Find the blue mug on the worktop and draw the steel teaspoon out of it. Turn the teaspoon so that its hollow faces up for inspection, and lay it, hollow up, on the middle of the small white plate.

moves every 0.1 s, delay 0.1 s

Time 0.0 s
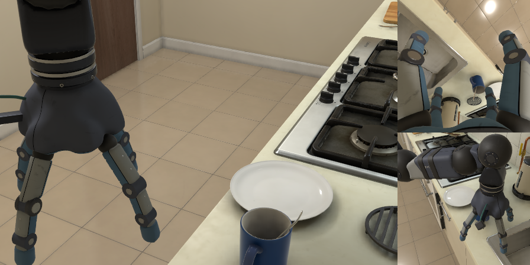C529 R470583359500600500547500588150t500414647i586500647m500586647r414500647e451540420

hold
R506504500499504499500t500504500i496500500m500496500r504500500
R515510500498509499500t500507500i493500500m500493500r507500500
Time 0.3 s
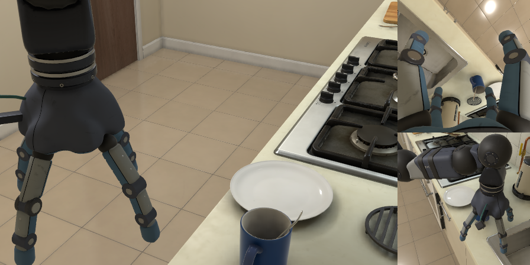C529 R471584359501600499549500587150t500415647i585500647m500585647r415500647e451540421

R521514502498513499500t500510500i490500500m500490500r510500500
R524513505499515498500t500510500i490500500m500490500r510500500
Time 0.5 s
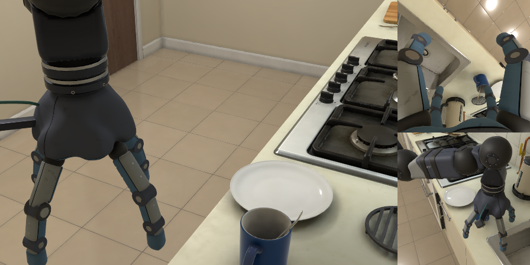C529 R475587359501600498557501582141t500421647i578500647m500578647r422500647e453540422

R526512508499517498500t500509500i490500500m500490500r510500500
R527510510500517498500t500506500i490500500m500490500r510500500
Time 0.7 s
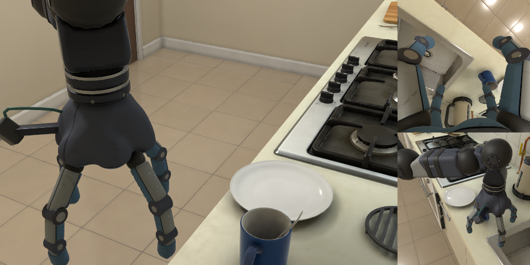C529 R481589361502600497567501575128t500428647i572500647m500572647r428500647e456541423

R527510512501518498500t500505500i489500500m500489500r511500500
R528509513501519499500t500505500i489500500m500489500r511500500
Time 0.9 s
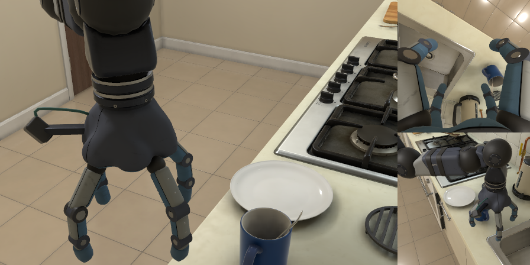C529 R487591363503600498576499565118t500431647i566500647m500566647r434500647e458541425

R531509515501520499500t500507500i489500500m500489500r511500500
R532509518501521499500t500508500i489500500m500489500r511500500
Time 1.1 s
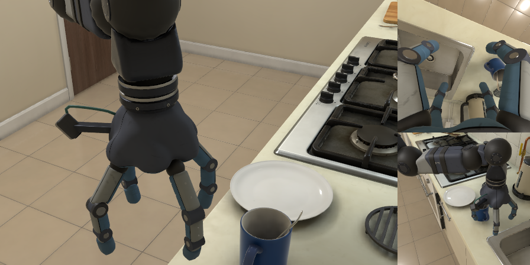C529 R493593367503600498585498553108t500435647i559500647m500559647r441500647e461542427

R533509520502523499500t500508500i489500500m500489500r511500500
R534508521502524499500t500508500i489500500m500489500r511500500
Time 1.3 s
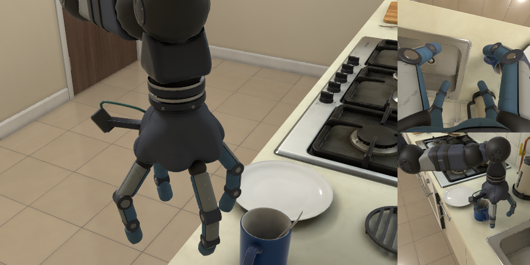C529 R500595371503600499593498538096t500440647i553500647m500553647r447500647e465542429

R535507522502524499500t500508500i488500500m500488500r512500500
R534508523502523499500t500508500i495500500m500495500r505500500
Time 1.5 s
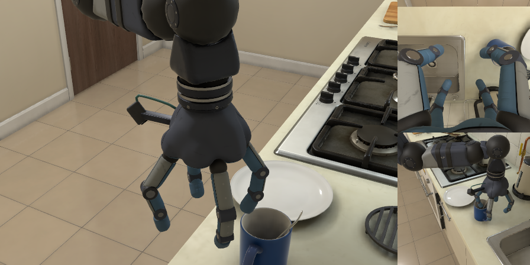C529 R508597376504600499598497520085t500445647i546500647m500546647r454500647e468542431

R533507521501522499500t500509500i495500500m500495500r505500500
R530506520501521500500t500510500i497500500m500497500r503500500
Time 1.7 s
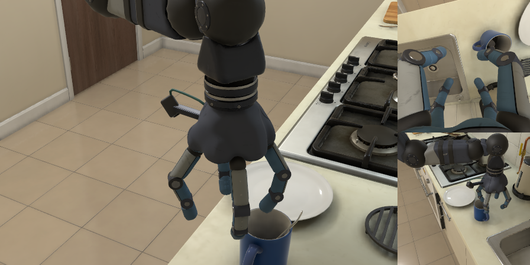C529 R515599380504600500600496504077t500451647i543500647m500543647r457500647e472541433

R528506519501520500500t500501499i497500499m500497499r503500499
R526506518501519500500t500507498i486500497m500486497r514500497
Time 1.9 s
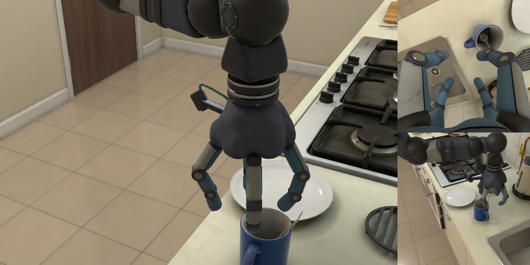C529 R521600385503600500599497489070t500455647i541500647m500541647r459500647e475540435

R524506518501518500500t500503500i499500500m500499500r501500500
R523506517500516500500t500504500
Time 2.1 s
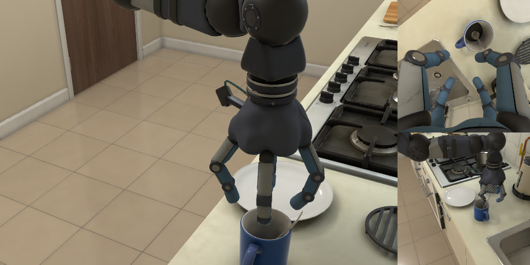C529 R527602388503600500597497475061t500458646i535500646m500535646r465500646e479539437

R522507516500515500500t500502501
R521508515500514501500e512492506
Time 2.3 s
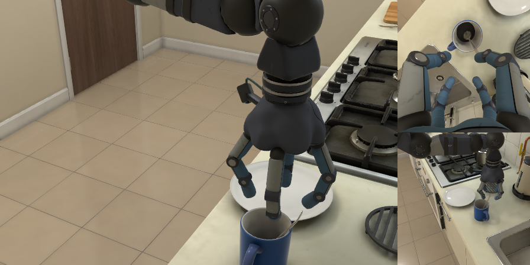C529 R531603392503600500593497464064t500459646i539500647m500539647r461500647e482537438

R518509512499511501500i501500500m500501500r499500500
R513510508499507501500
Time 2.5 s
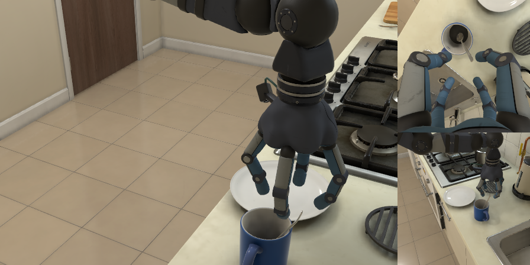C529 R535605394502600499590498456064t500460647i540500647m500540647r460500647e485535439

R508507505500503501500
R503503501500501500500
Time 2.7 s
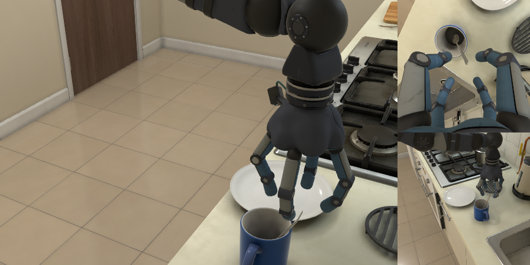C529 R537607396501600499589499454064t500460647i540500647m500540647r460500647e487533439

hold
hold
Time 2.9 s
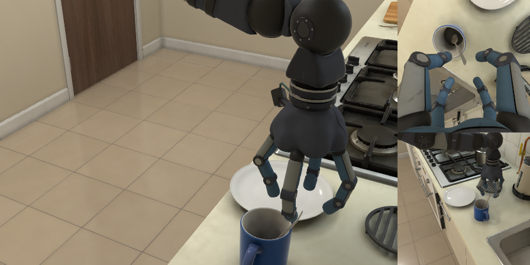C529 R537607396501600498588499453064t500460647i540500647m500540647r460500647e486534439

R500500500t500501500i499500500m500499500r501500500
R500505500500500501500t500504500i496500500m500496500r504500500
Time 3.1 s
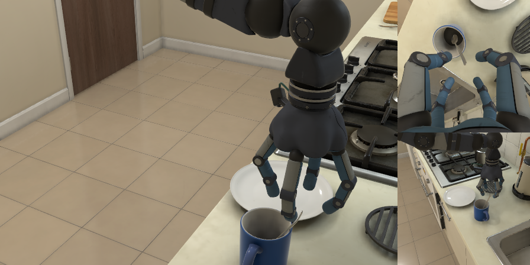C529 R538607396501600498589498453064t500460647i540500647m500540647r460500647e486534439

R500510500t500505500i494500500m500494500r506500500
R500512500500500501500t500505500
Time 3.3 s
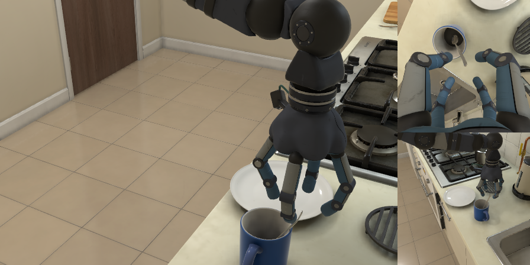C529 R538609396500600499588499453057t500463647i537500647m500537647r463500647e487532438

R499514500t500505500i494500500m500494500r506500500
R501514500499500500500t500505500i494500500m500494500r506500500
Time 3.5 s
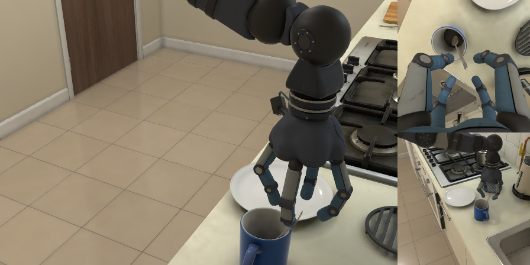C529 R537612396499600499588500453052t500466647i534500647m500534647r466500647e488530437

R500513500t500505500i494500500m500494500r506500500
R500510500t500505500i494500500m500494500r506500500
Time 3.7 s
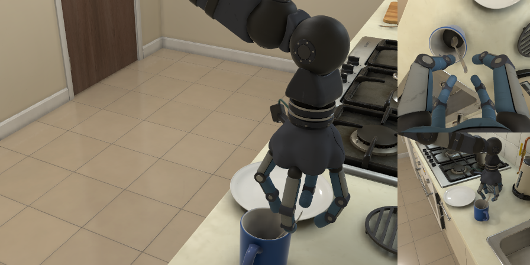C529 R537615396499600498588500453045t500470647i530500647m500530647r470500647e490528436

R500506499499500499500t500505500i494500500m500494500r506500500
R501503500t500505500i494500500m500494500r506500500
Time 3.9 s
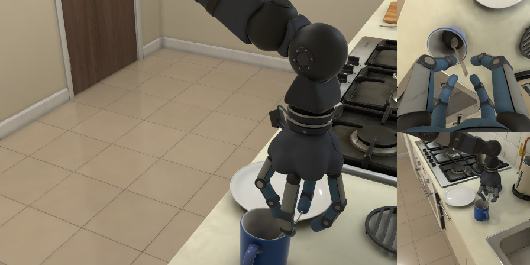C529 R538617395500600497588499453038t500473647i527500647m500527647r473500647e490526436

Rt500505500i494500500m500494500r506500500
Rt500505500i494500500m500494500r506500500
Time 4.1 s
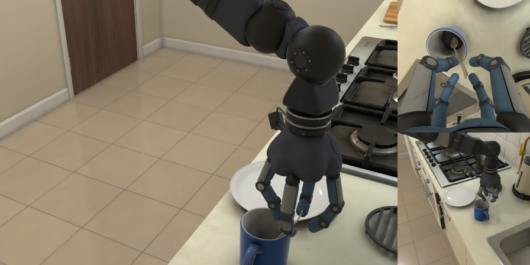C529 R538617396500600497588498453032t500476647i524500647m500524647r476500647e490527436

Rt500505500i494500500m500494500r506500500
Rt500505500i494500500m500494500r506500500
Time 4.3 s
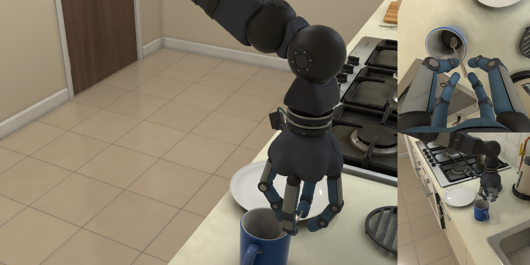C529 R537617396500600497588498453025t500479647i520500647m500520647r480500647e490527436

Rt500505500i494500500m500494500r506500500
Rt500505500i494500500m500494500r506500500
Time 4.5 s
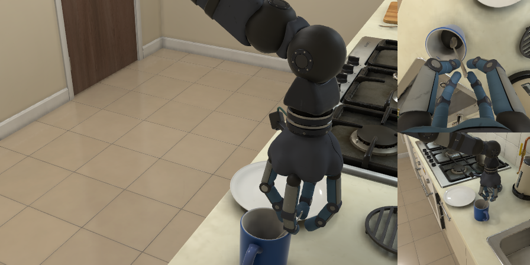C529 R537617396500600497588498453019t500482647i517500647m500517647r483500647e490527436

Rt500505499i494500499m500494499r506500499
Rt500505500i493500499m500493499r507500499
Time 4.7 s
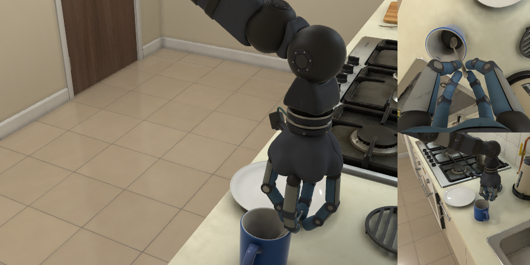C529 R537617396500600497588498453012t500485647i513500647m500513647r487500647e490527436

Rt500505500i494500499m500494499r506500499
Rt500504500i499500500m500495500r501500500
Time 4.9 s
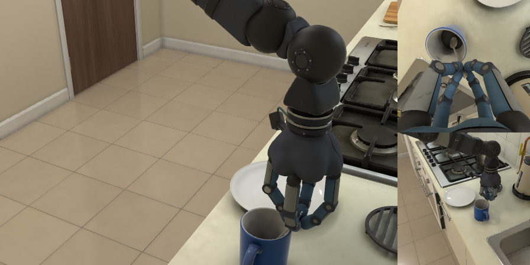C529 R537617396500600497588498453006t500488647i511500647m500510647r489500647e490527436

Rt500505500m500495500
Rt500505500i500500499m500495500r500500499
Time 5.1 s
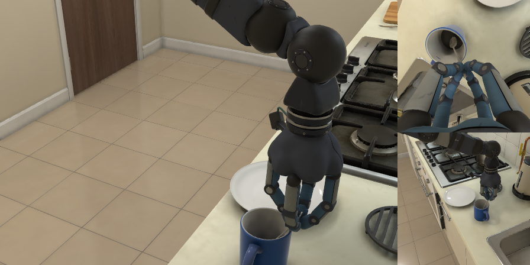C529 R537617396500600497588498453002t500490647i512500647m500509647r488500647e490527436

Rt500501500i497500499m500497499r503500499
Rt500503497i491500496m500492495r509500496
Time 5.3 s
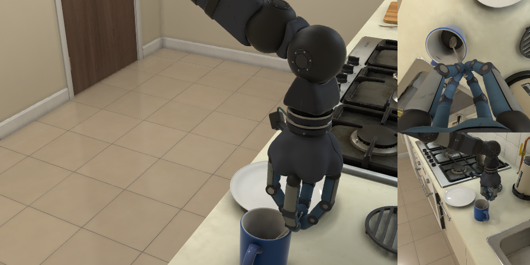C529 R537617396500600497588498453001t500491648i512500647m500508648r488500647e490527436

Rt500507495i487500494m500488492r513500494
R499498500501499500500t500509494i486500492m500486491r515500492
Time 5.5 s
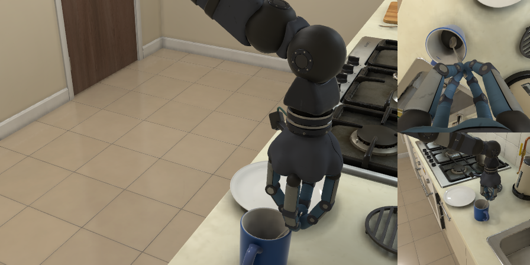C529 R537617396500600497588498453000t500491646i510500647m500507647r490500647e490527436

R497489502503493501500
R494479505504487502500t500508496m500488493r513500493
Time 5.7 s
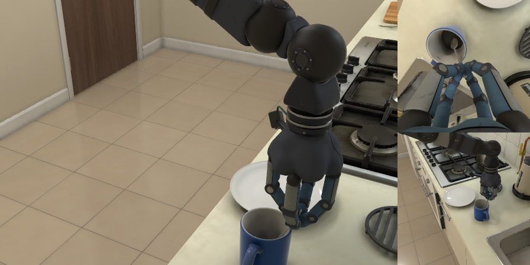C529 R537615396500600499590500457000t500492646i510500646m500506646r490500647e488529436

R492471508503482502500i487500493
R490466509501478501500m500489494
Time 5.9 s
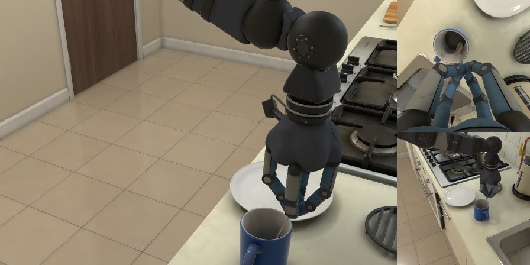C529 R535609398498600501595502469000t500492646i510500646m500506646r490500647e485535439

R490466511498475498500
R490468512495474496500
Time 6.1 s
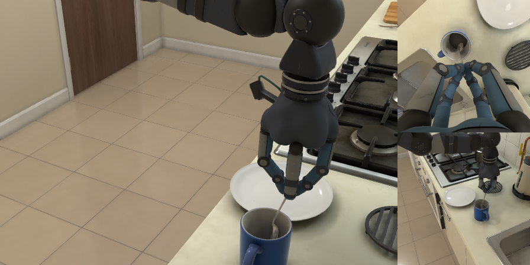C529 R533602400500600499599500486000t500492646i510500646m500506646r490500647e481541442

R492473515493474494500
R493477513490474492500
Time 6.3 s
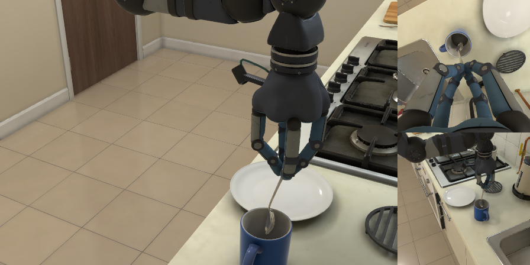C529 R532595403505600494600495506000t500492646i510500646m500506646r490500647e476547446

R495484513487474490500
R497491513485474489500
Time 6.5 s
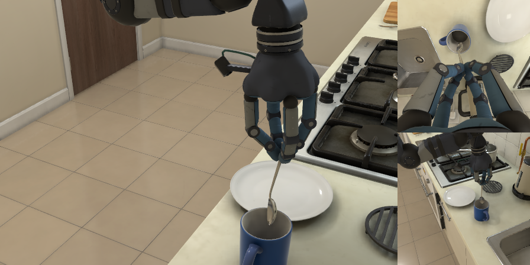C529 R531592405514598487596489525000t500492646i510500646m500506646r490500647e471552451

R498498514483475488500
R499503514481475488500
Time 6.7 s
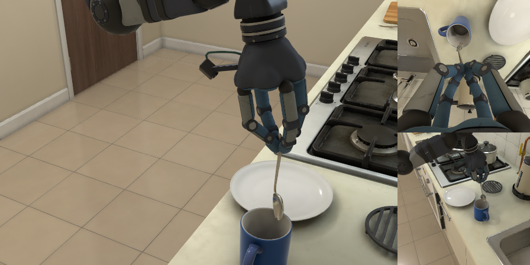C529 R531591408526594479588486544000t500492646i510500646m500506646r490500647e464558457

R499509515480475488500
R499513516479475489500
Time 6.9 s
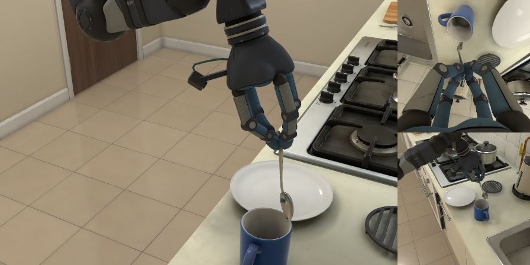C529 R531592411538588472577486562000t500492646i510500646m500506646r490500647e456562463

R499518519478475490500
R499520520477476491500
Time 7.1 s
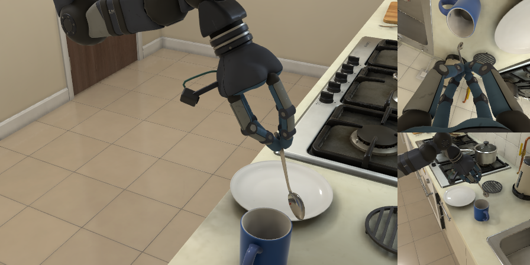C529 R531596414550580467563492577000t500492646i510500646m500506646r490500647e446566471

R498523522476477493500
R498524522475479495500
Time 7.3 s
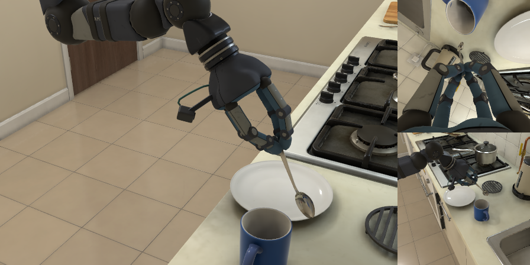C529 R531600419560571463549504587000t500492646i510500646m500506646r490500647e437567477

R498525524475480496500
R498524524475481496500
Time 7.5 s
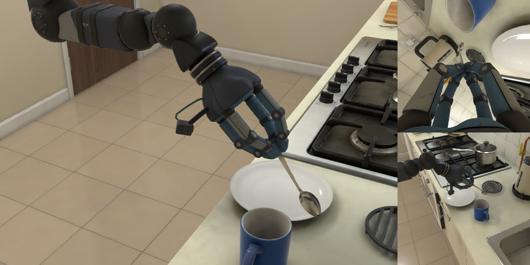C529 R531605424568562461535519591000t500492646i510500646m500506646r490500647e430567482

R498524525475482497500t500508495i487499493m500490494r514499492
R498523525474483498500
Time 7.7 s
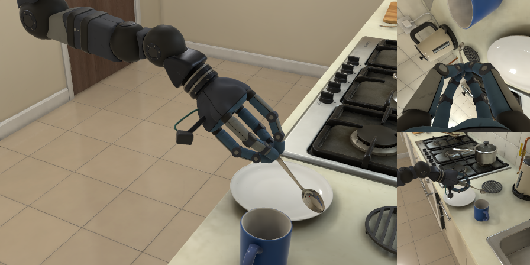C529 R531610429575553460523536590000t500492646i510500646m500506646r490500647e425567484

R497521524475484499500
R498520523475485499500
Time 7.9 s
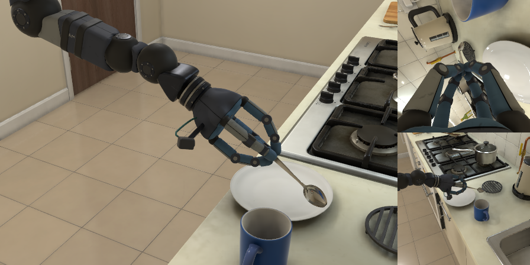C529 R530614434580545460513552584000t500492646i510500646m500506646r490500647e421567485

R499518522476486499500
R498517522476487499500
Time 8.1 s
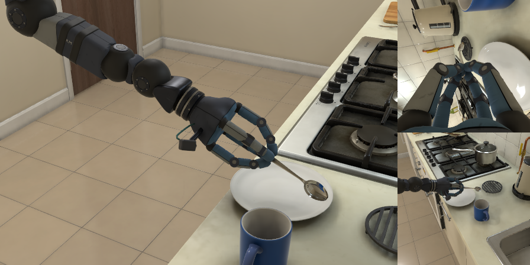C529 R530618439584537461505567574000t500492646i510500646m500506646r490500647e420566484

R497516521476488499500
R498515521476489499500
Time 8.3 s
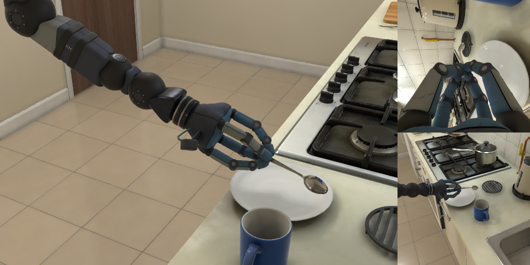C529 R529621444588530463499579561000t500492646i510500646m500506646r490500647e420567483

R499514520478490499500
R499512518479490500500
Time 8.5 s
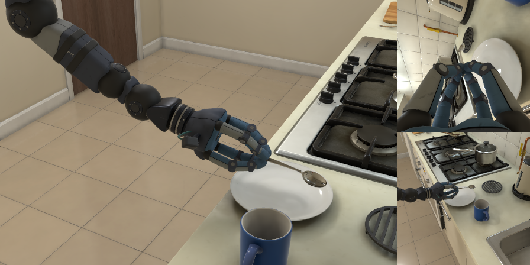C529 R529624448591523465496588547000t500492646i510500646m500506646r490500647e422567482

R498510515482492500500
R498508512485494500500
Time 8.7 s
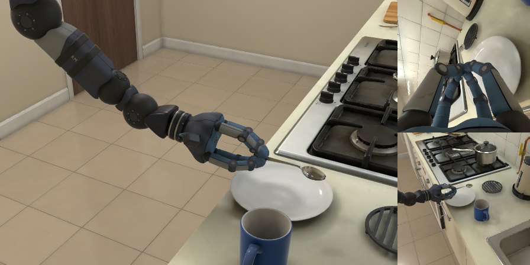C529 R529626451593519468493594533000t500492646i510500646m500506646r490500647e425567481

R499504508490496500500
hold
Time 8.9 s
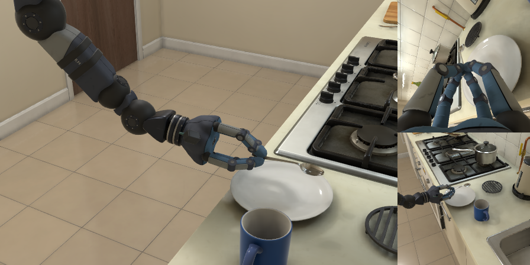C529 R528627453594516469492596525000t500492646i510500646m500506646r490500647e426567481

hold
hold
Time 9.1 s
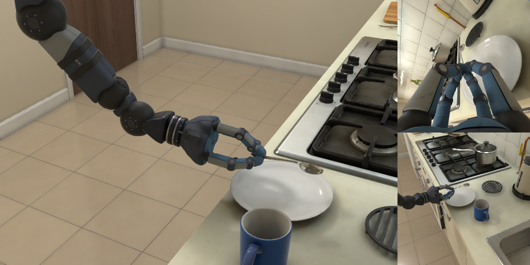C529 R528627454594516470492597524000t500492646i510500646m500506646r490500647e426567481

R500502500502500504500i488499494m500492496r513500493
R499503501503500507500t500507497i490499495m500493497r511500494
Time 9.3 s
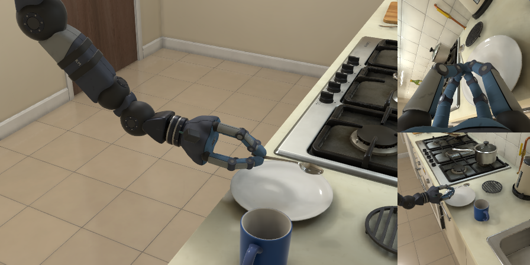C529 R529627454594518470490596526000t500492646i510500646m500506646r490500647e425567481

R499504501503501510500t500506497i491499496m500495498
R500506501504501513500t500505497r510499495
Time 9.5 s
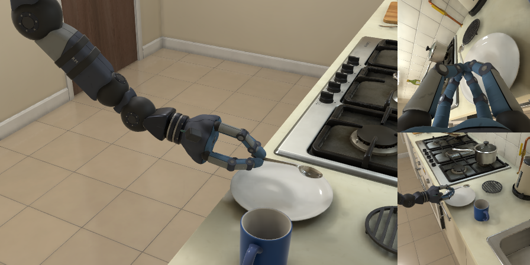C529 R528629454592525470483595528000t500492646i510499647m500506647r490500647e423567481

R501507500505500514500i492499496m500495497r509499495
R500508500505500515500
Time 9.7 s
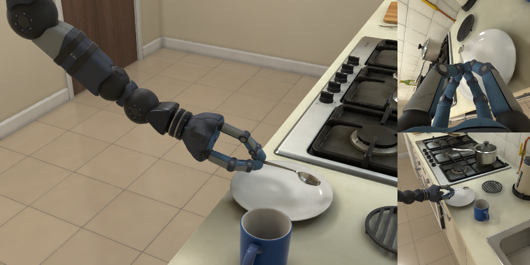C529 R528630454589536471473591531000t500492646i511499647m500506647r490500647e421567482

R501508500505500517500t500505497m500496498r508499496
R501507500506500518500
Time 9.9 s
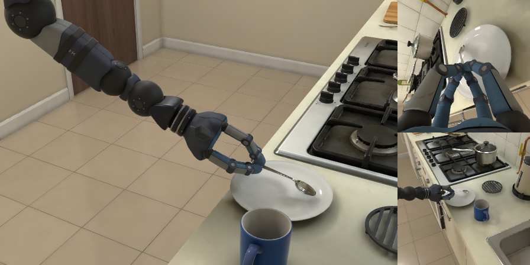C529 R528633454583548472462586534000t500491646i510499647m500506646r490499647e421567482

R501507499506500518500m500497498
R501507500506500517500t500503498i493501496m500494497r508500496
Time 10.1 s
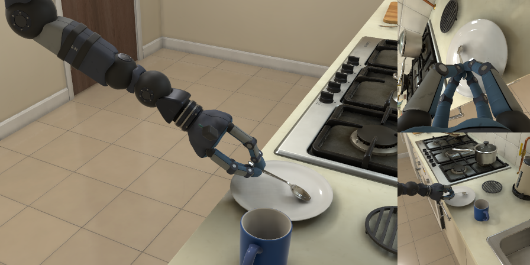C529 R528634454576559475452579538000t500493645i509498646m500509648r491498646e422567482

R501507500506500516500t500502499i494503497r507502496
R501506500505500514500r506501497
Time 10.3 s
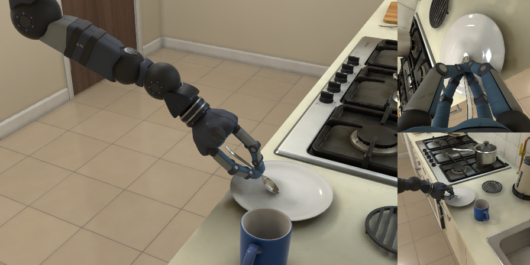C529 R528636454569569477443571541000t500493645i507498645m501508647r490499647e425567482

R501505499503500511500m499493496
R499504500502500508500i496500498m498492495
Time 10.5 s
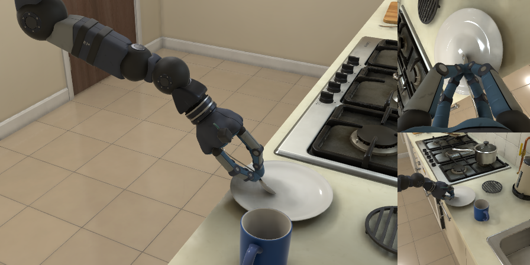C529 R528637454563575479437565543000t500493645i507500645m501508647r492499646e428567481

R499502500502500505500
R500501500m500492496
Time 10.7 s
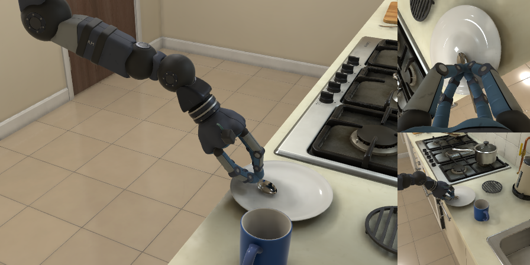C529 R528638454560578480435562544000t500492645i508500646m500508647r491499646e429567481

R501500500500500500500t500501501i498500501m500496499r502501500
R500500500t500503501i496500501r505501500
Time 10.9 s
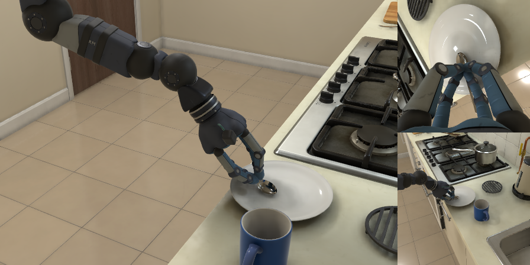C529 R528638454560578480434561544001t500491646i509500647m500509647r490499647e429567481

Rt500504500i495500500
R500500500500500501500t500502499i498500498m500497498r503501498
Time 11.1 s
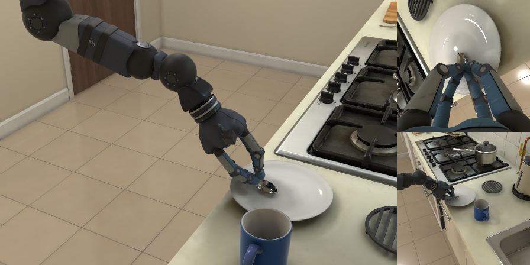C529 R528638454560578480434562544001t500492648i510500649m500509648r490500649e429567481

R501499500502500506500t500495499i504500498m500503499r497500498
R502498500504500511500t500488499i514500499m500514499r487500499
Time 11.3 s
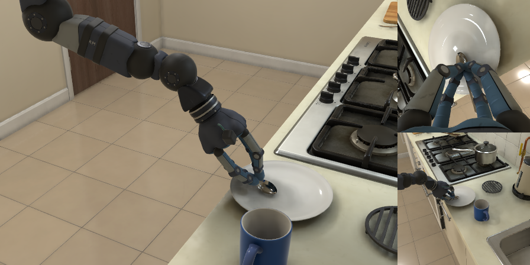C529 R528638454557580481432559544002t500491647i511500648m500509648r489500648e430567481

R503498499505500514500t500480500i520500499m500521499r480500499
R502499499505500516500t500481500i518500500m500520500r482500500
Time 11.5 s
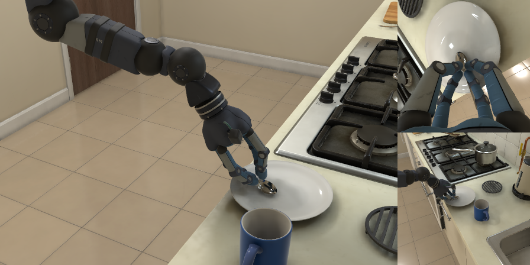C529 R528638454549586484427550546023t500480647i520500647m500519647r480500647e435567480

R501498499504500515500
R500497500504500512500m500506500
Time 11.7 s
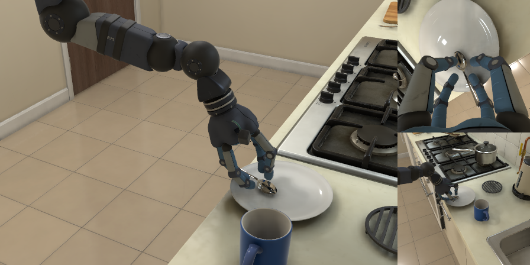C529 R528638454539591487422540548044t500470647i529500647m500530647r470500647e440567479

R498496501503500508500
R498493500502500505500
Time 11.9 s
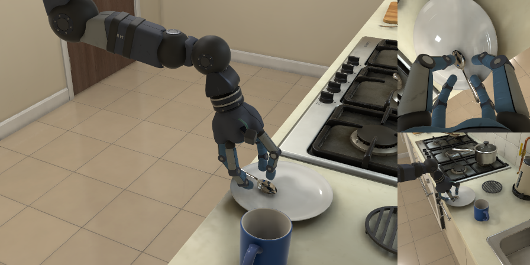C529 R528637454533594489420534549047t500468647i531500647m500531647r469500647e443567478

R496487501501499503500
R494481501500498501500
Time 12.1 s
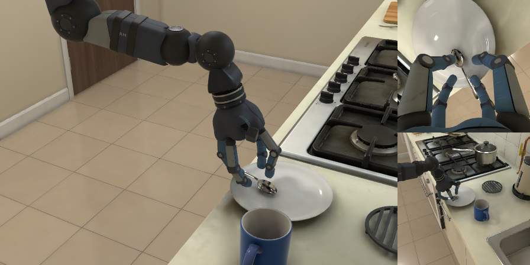C529 R527634454531595490419532548047t500468647i531500647m500532647r469500647e443567478

R491474502500498500500
R491468501500498500500
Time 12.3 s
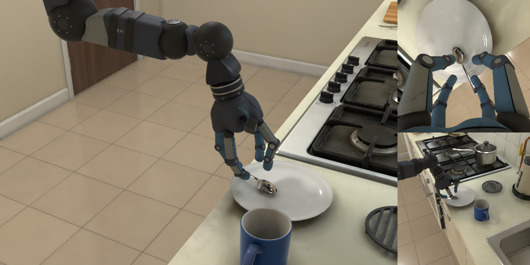C529 R525629455531594490418532547047t500468647i531500647m500532647r469500647e441567478

R491467501500498500500
R490470502
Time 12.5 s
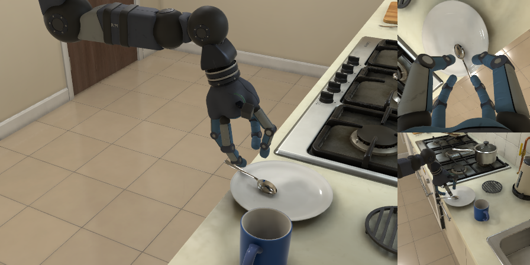C529 R523621455532594491417532546048t500468647i531500647m500532647r469500647e439567479

R491476502
R494483502
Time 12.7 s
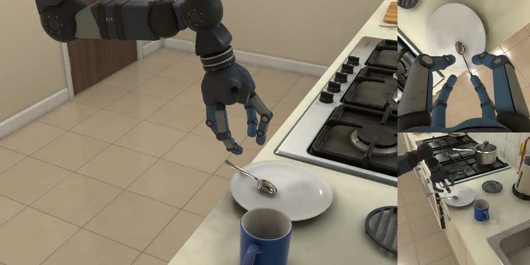C529 R521616455532594491417532546048t500468647i531500647m500532647r469500647e437567479

R496491501
R498496501
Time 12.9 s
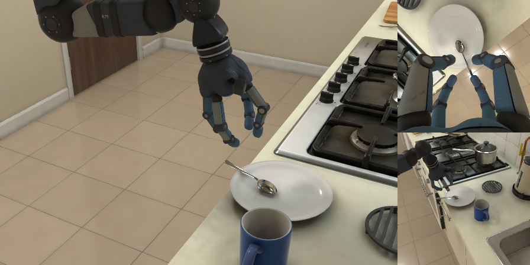C529 R520614455532594491417532546048t500468647i531500647m500532647r469500647e437567479

hold
hold
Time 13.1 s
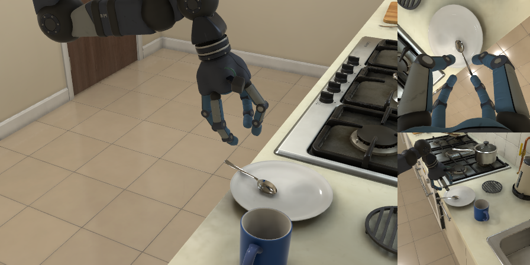C529 R520613456531594491417532546048t500468647i531500647m500532647r469500647e437567479

hold
R503508501503507499500t500504500i496500500m500496500r504500500
R505518501506516499500t500508500i492500500m500493500r508500500
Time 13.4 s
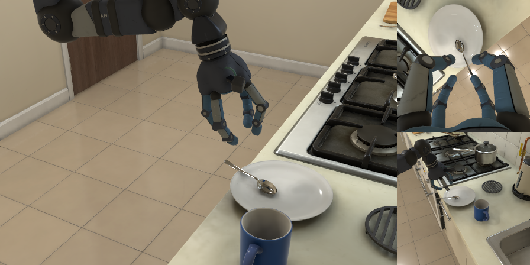C529 R520614456532594491418532547047t500468647i531500647m500532647r469500647e437567479

R508525501509523501500t500511500i489500500m500490500r511500500
R510528502510528503500t500506500i494500500m500495500r506500500
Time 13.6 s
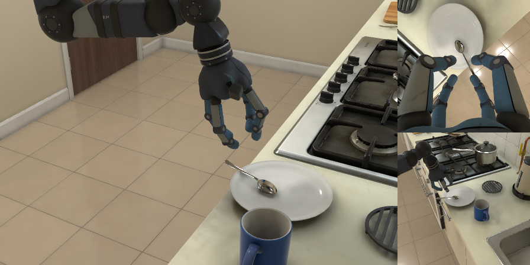C529 R521619456530595492425529560038t500474647i527500647m500527647r473500647e439567479

R511528502511531506500t500505500i494500500m500494500r506500500
R510526502511532508500t500503498i495500498m500496498r505500498
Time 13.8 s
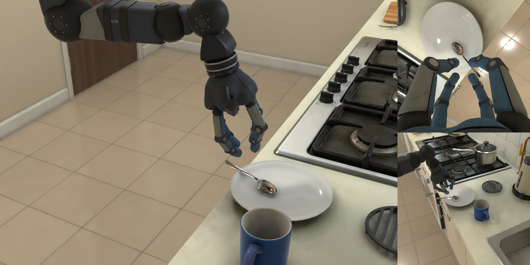C529 R523625457526596493440522577029t500478647i522500647m500523647r478500647e444567478

R510523502509530509500t500509496i487500494m500488495r513500494
R508520503508528510500t500501500i499500500m500498500r501500500
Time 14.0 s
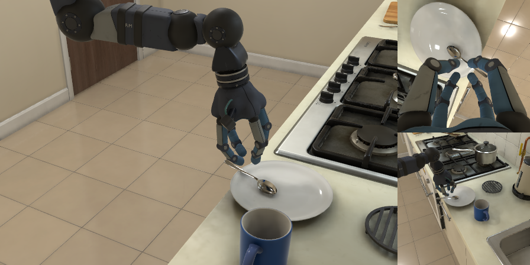C529 R525630457518598495459512590024t500481646i519500646m500520646r481500646e451565476

R507515503506526511500t500503499i495500498m500495498r505500498
R505511502505524511500t500505498i491500496m500491496r509500496
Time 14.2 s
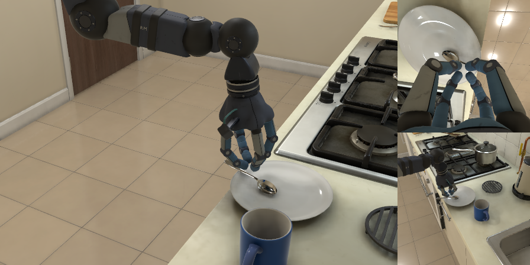C529 R527635458509600498477504597017t500483645i515500645m500516645r485500645e458563475

R503507503503519511500t500498502i504500502m500503502r496500502
R501503502502515510500t500496502i507500503
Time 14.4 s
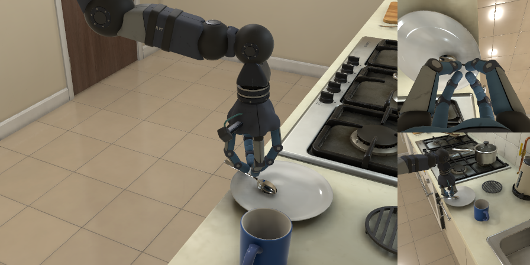C529 R527637458501600500494500600009t500486644i510500643m500512643r490500643e464561473

R501501502501508506500
R499500500
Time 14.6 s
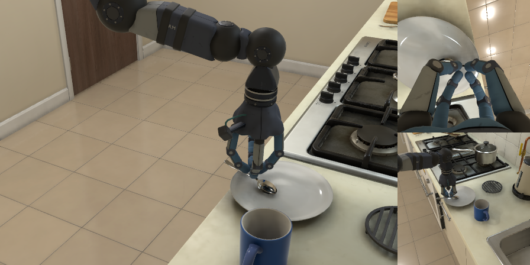C529 R528637459494600501503499600019t500482646i517500646m500518646r483500646e468559473

hold
hold
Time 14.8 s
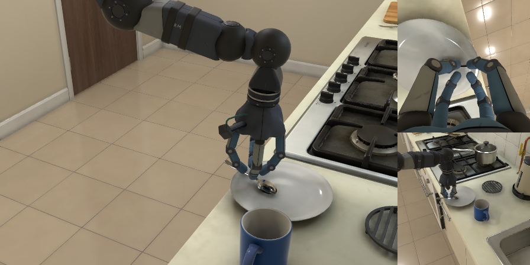C529 R527637459493600501504499600022t500481646i519500646m500519647r481500647e468559473

R501503500500500500500
R501506500
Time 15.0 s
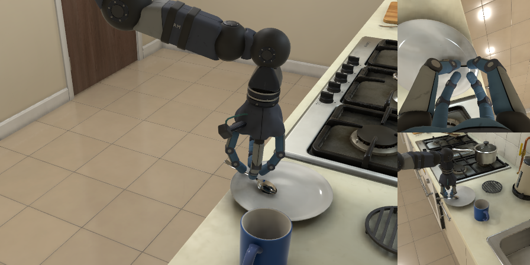C529 R527637459493600501504499600022t500481646i519500646m500519647r481500647e468559473

R500508500
R499508500
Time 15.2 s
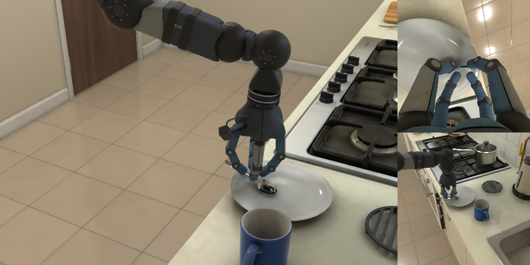C529 R528639459493600501504499600022t500481646i519500646m500519647r481500647e469559472

R500507500
R501505500
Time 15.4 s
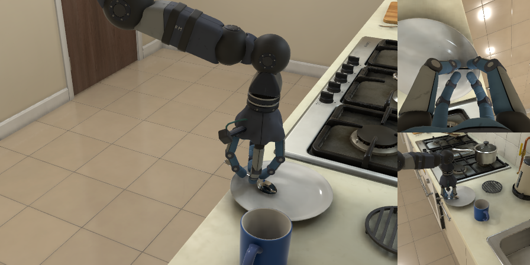C529 R527641459493600501504499600022t500481646i519500646m500519647r481500647e469559472

R500502500
hold
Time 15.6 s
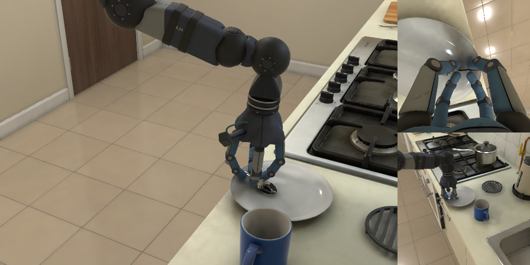C529 R527642459493600501504499600022t500481646i519500646m500519647r481500647e469559472

hold
hold
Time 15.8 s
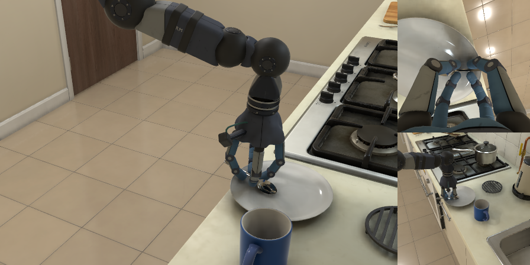C529 R527641459493600501504499600022t500481646i519500646m500519647r481500647e469559472

Rt500503500i497500500m500496500r504500500
Rt500504500i496500500m500495500r505500500
Rt500504500i495500500m500494499r506500499
Rt500504500i495500500m500494499r506500499
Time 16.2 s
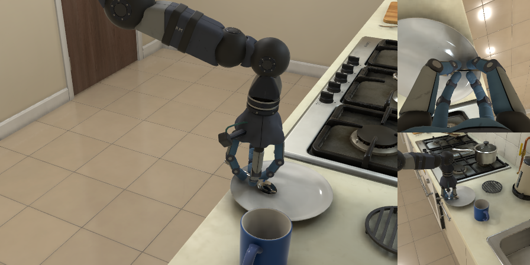C529 R527641459493600501504499600016t500484646i516500646m500516647r484500647e469559472

Rt500504500i495500500m500495500r505500500
Rt500504500i500500499m501500500r502500500
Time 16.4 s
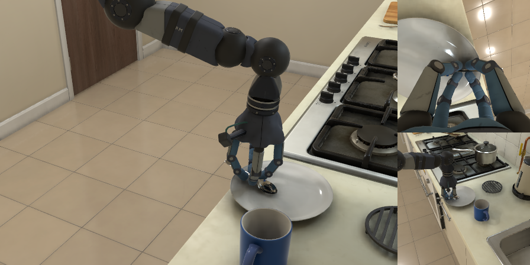C529 R527641459493600501504499600011t500486647i515500647m500514647r487500647e469559472

Rt500502499i495500498m501496498r504500498
Rt500502498i495501497m501495497r505500497
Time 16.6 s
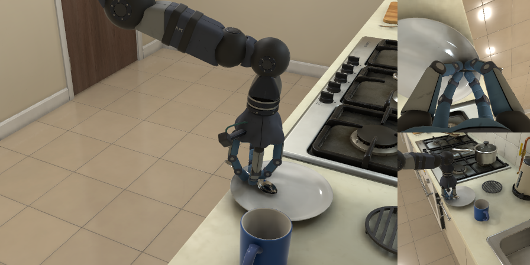C529 R527641459493600501504499600010t500487647i514500647m500514647r487500647e469559472

Rr504499497
hold
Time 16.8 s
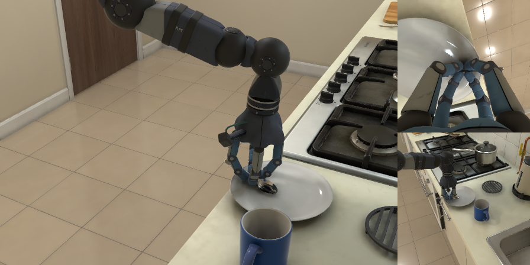C529 R527641459493600501504499600009t500487646i513499646m500512646r489501646e469559472

Ri497501499m501497499r502499499
Ri498500499m500498499r502500499
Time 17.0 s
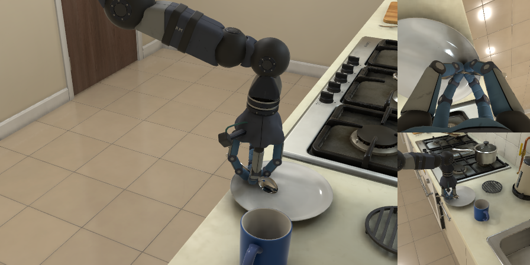C529 R527641459493600501504499600006t500488645i510500645m500510645r490500645e469559472

hold
hold
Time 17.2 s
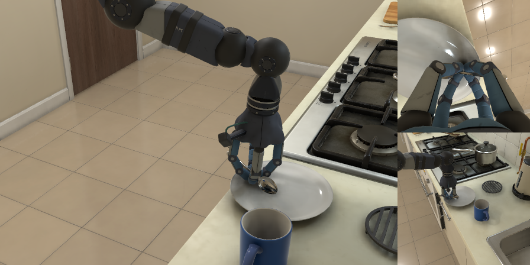C529 R527641459493600501504499600005t500488645i510500645m500510645r490500645e469559472

hold
hold
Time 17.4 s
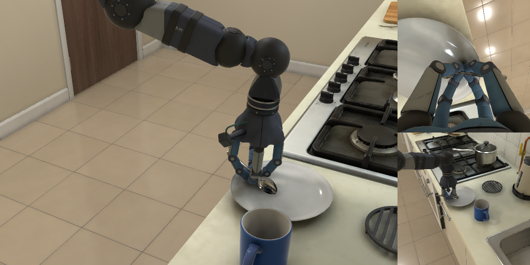C529 R527641459493600501504499600005t500489645i510500645m500510645r490500645e469559472

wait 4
R503500498
R507500495
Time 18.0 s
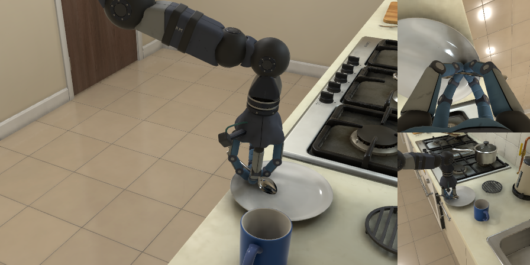C529 R527642459493600501504499600005t500489645i510500645m500510645r490500645e470558472

R512500491500500499500
R515501489
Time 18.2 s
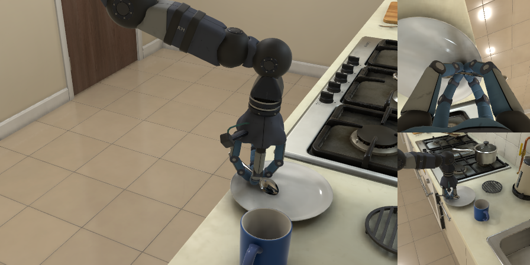C529 R529642458494600501504499600005t500489645i510500645m500510645r490500645e473557471

R516502488500500499500
R517502488500500498500t500500502i501500502m500500502r500500502
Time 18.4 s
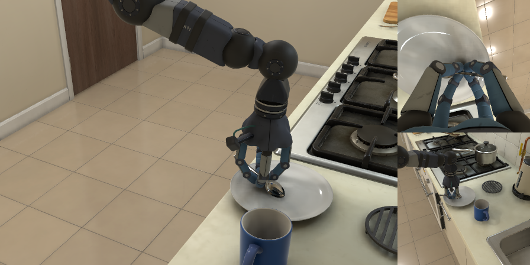C529 R533642455494600501504499600005t500489645i510500645m500510645r490500645e477554469

R516503488t500502502i499500502m500498502r502500502
R516502489500500498500t500503501m500497501
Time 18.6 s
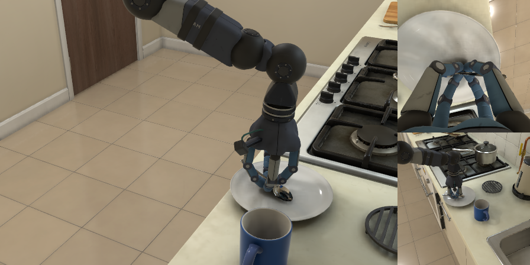C529 R536643453496600501504499600006t500488646i511500646m500511646r490500646e482550467

R514501491499500498500t500505500i495500500m500494500r505500500
R509502493499500498500t500506499i494500499r505500499
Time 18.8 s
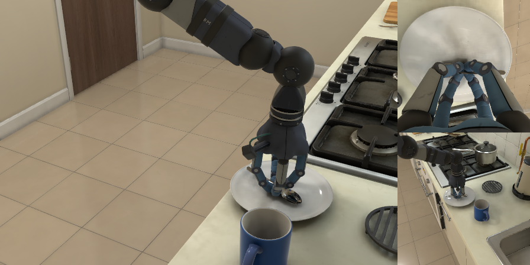C529 R540643450497600501504499600004t500490647i511500647m501510647r491500647e487546465

R505502496t500502499i495500499m499496499r503500499
Rt500505497i493500496m498493496r506500496
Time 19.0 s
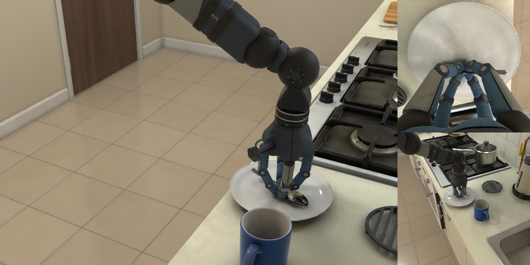C529 R542643449498600501504499600002t500491648i510500648m502509648r492500648e489544464

R499503499
Rt500506497i493501496m499492496r508500496
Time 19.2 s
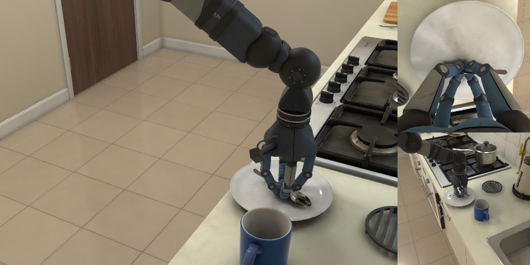C529 R542643449498600501504499600001t500491647i509500648m501508648r492500647e489544464

hold
Rt500504499i495500498m499494498r506500498
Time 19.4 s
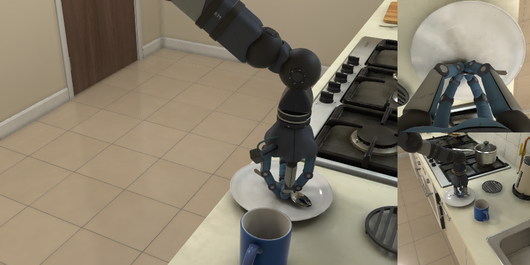C529 R542643449498600501504499600001t500491647i509500647m501508647r492500647e489544464

R498500500t500501499i498500499m500498499r502500499
R498499500500500501500t500499500i500499500m499500500r499500500
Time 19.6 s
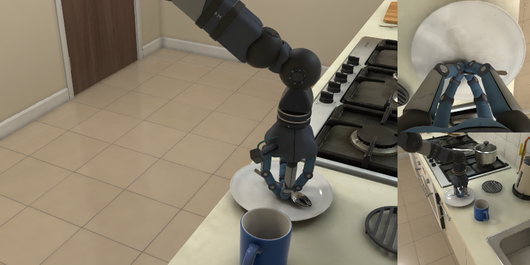C529 R542643449498600501504499600001t500491648i510500648m501508648r492500647e489544464

Rt500498499i502500499m500503499r498500499
Rt500496499i504501499m500505499r495500499
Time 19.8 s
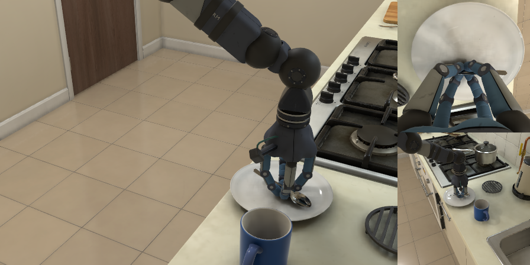C529 R542643449498600501504499600004t500490648i511499648m501509648r490500648e489544464

Rt500493499i507501499m499508499r493500499
Rt500491500i510500500m499510500r490500500
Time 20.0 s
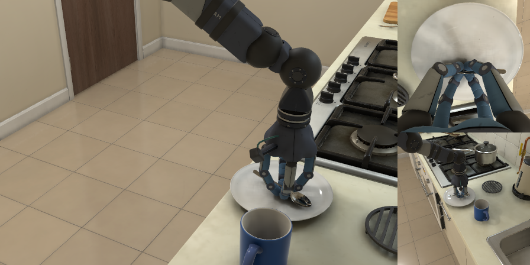C529 R542643449498600501504499600008t500487647i512500647m501512647r488500647e489544464

R500499500t500489500i511500500m499511500r488500500
Rt500489500i512500500m500512500r488500500
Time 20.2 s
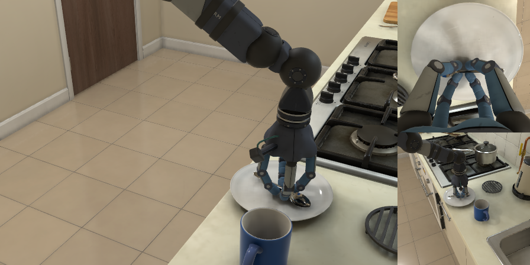C529 R542642449498600501504499600020t500481647i518500647m500518647r483500647e489544464

R500498500500500499500t500489500i512500500m500512500r488500500
R500495500t500490500i511500500m500511500r489500500
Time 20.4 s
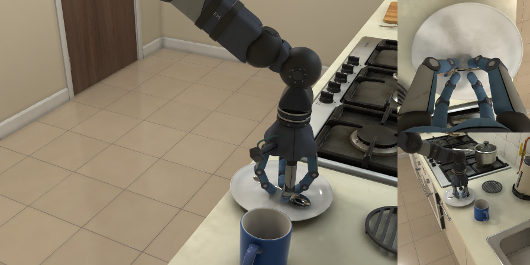C529 R542642449498600501504499600034t500474647i525500646m500524647r476500646e488545464

R499489501m500508500
R500483500499500499500
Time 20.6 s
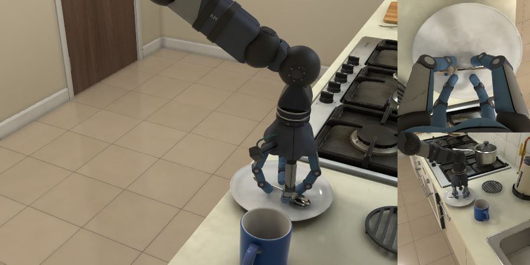C529 R542641449498600501504499600047t500468647i531500647m500531647r469500646e485548465

R498476501499500497500
R496469502499500495500
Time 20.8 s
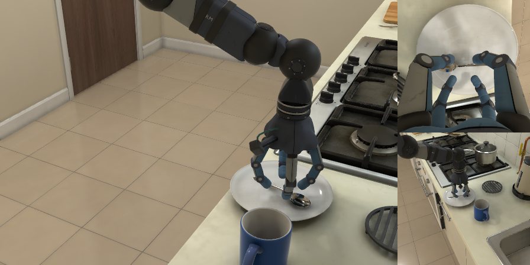C529 R542636449500600500504500600051t500466647i534500647m500534647r467500646e480552467

R493466502498500493500
R491466502497500492500
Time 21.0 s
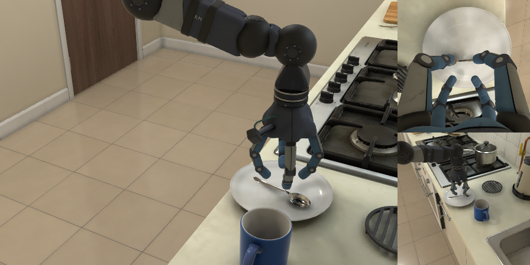C529 R541629449504600499504501600052t500466647i534500647m500534647r467500646e473556468

R490471502498500492500
R491476502498500493500
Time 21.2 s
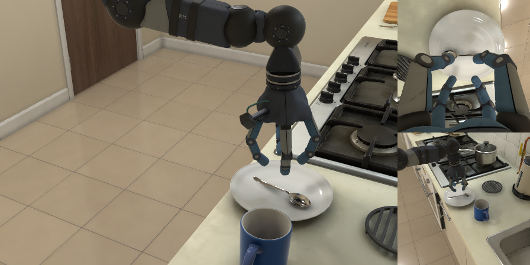C529 R539622449511599497504503600052t500466647i534500647m500534647r466500646e467560470

R493483503499500495500
R495490501499500497500
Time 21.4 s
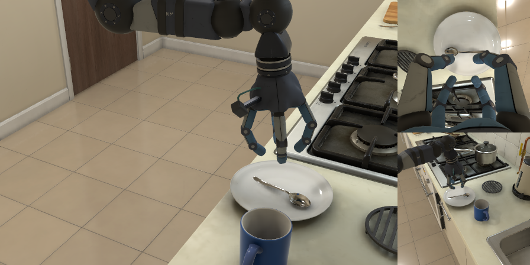C529 R537617450516599496504504600052t500466647i534500647m500534647r466500646e463561472

R498495501
hold
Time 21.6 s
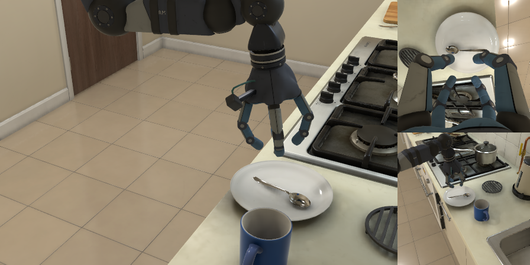C529 R536615450517598495504504600052t500466647i534500647m500534647r466500646e462562472

hold
hold
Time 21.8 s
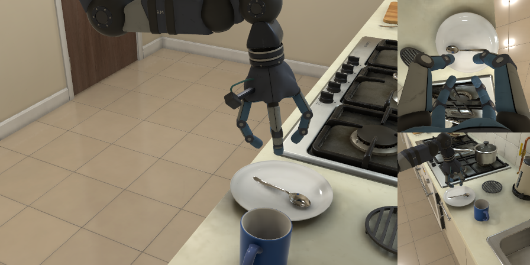C529 R536615450517598495504504600052t500466647i534500647m500534647r466500646e462562472

hold
hold
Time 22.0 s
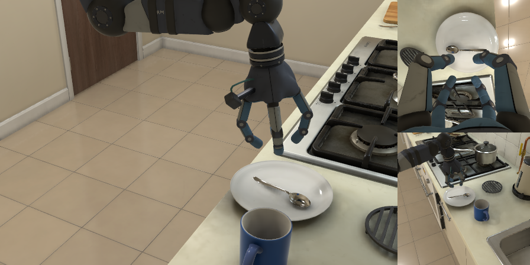C529 R536615450517598495504504600052t500466647i534500647m500534647r466500646e462562472

hold
hold
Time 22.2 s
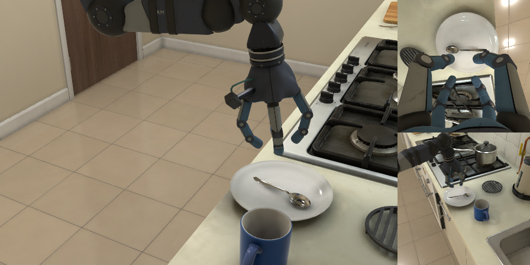C529 R536615450517598495504504600052t500466647i534500647m500534647r466500646e462562472

hold
hold
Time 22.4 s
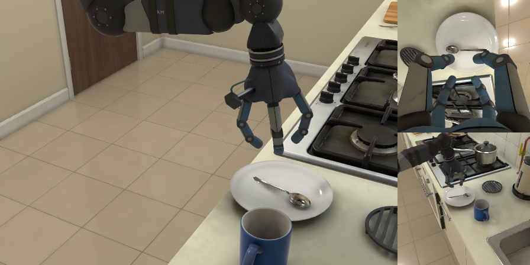C529 R536615450517598495504504600052t500466647i534500647m500534647r466500646e462562472

done
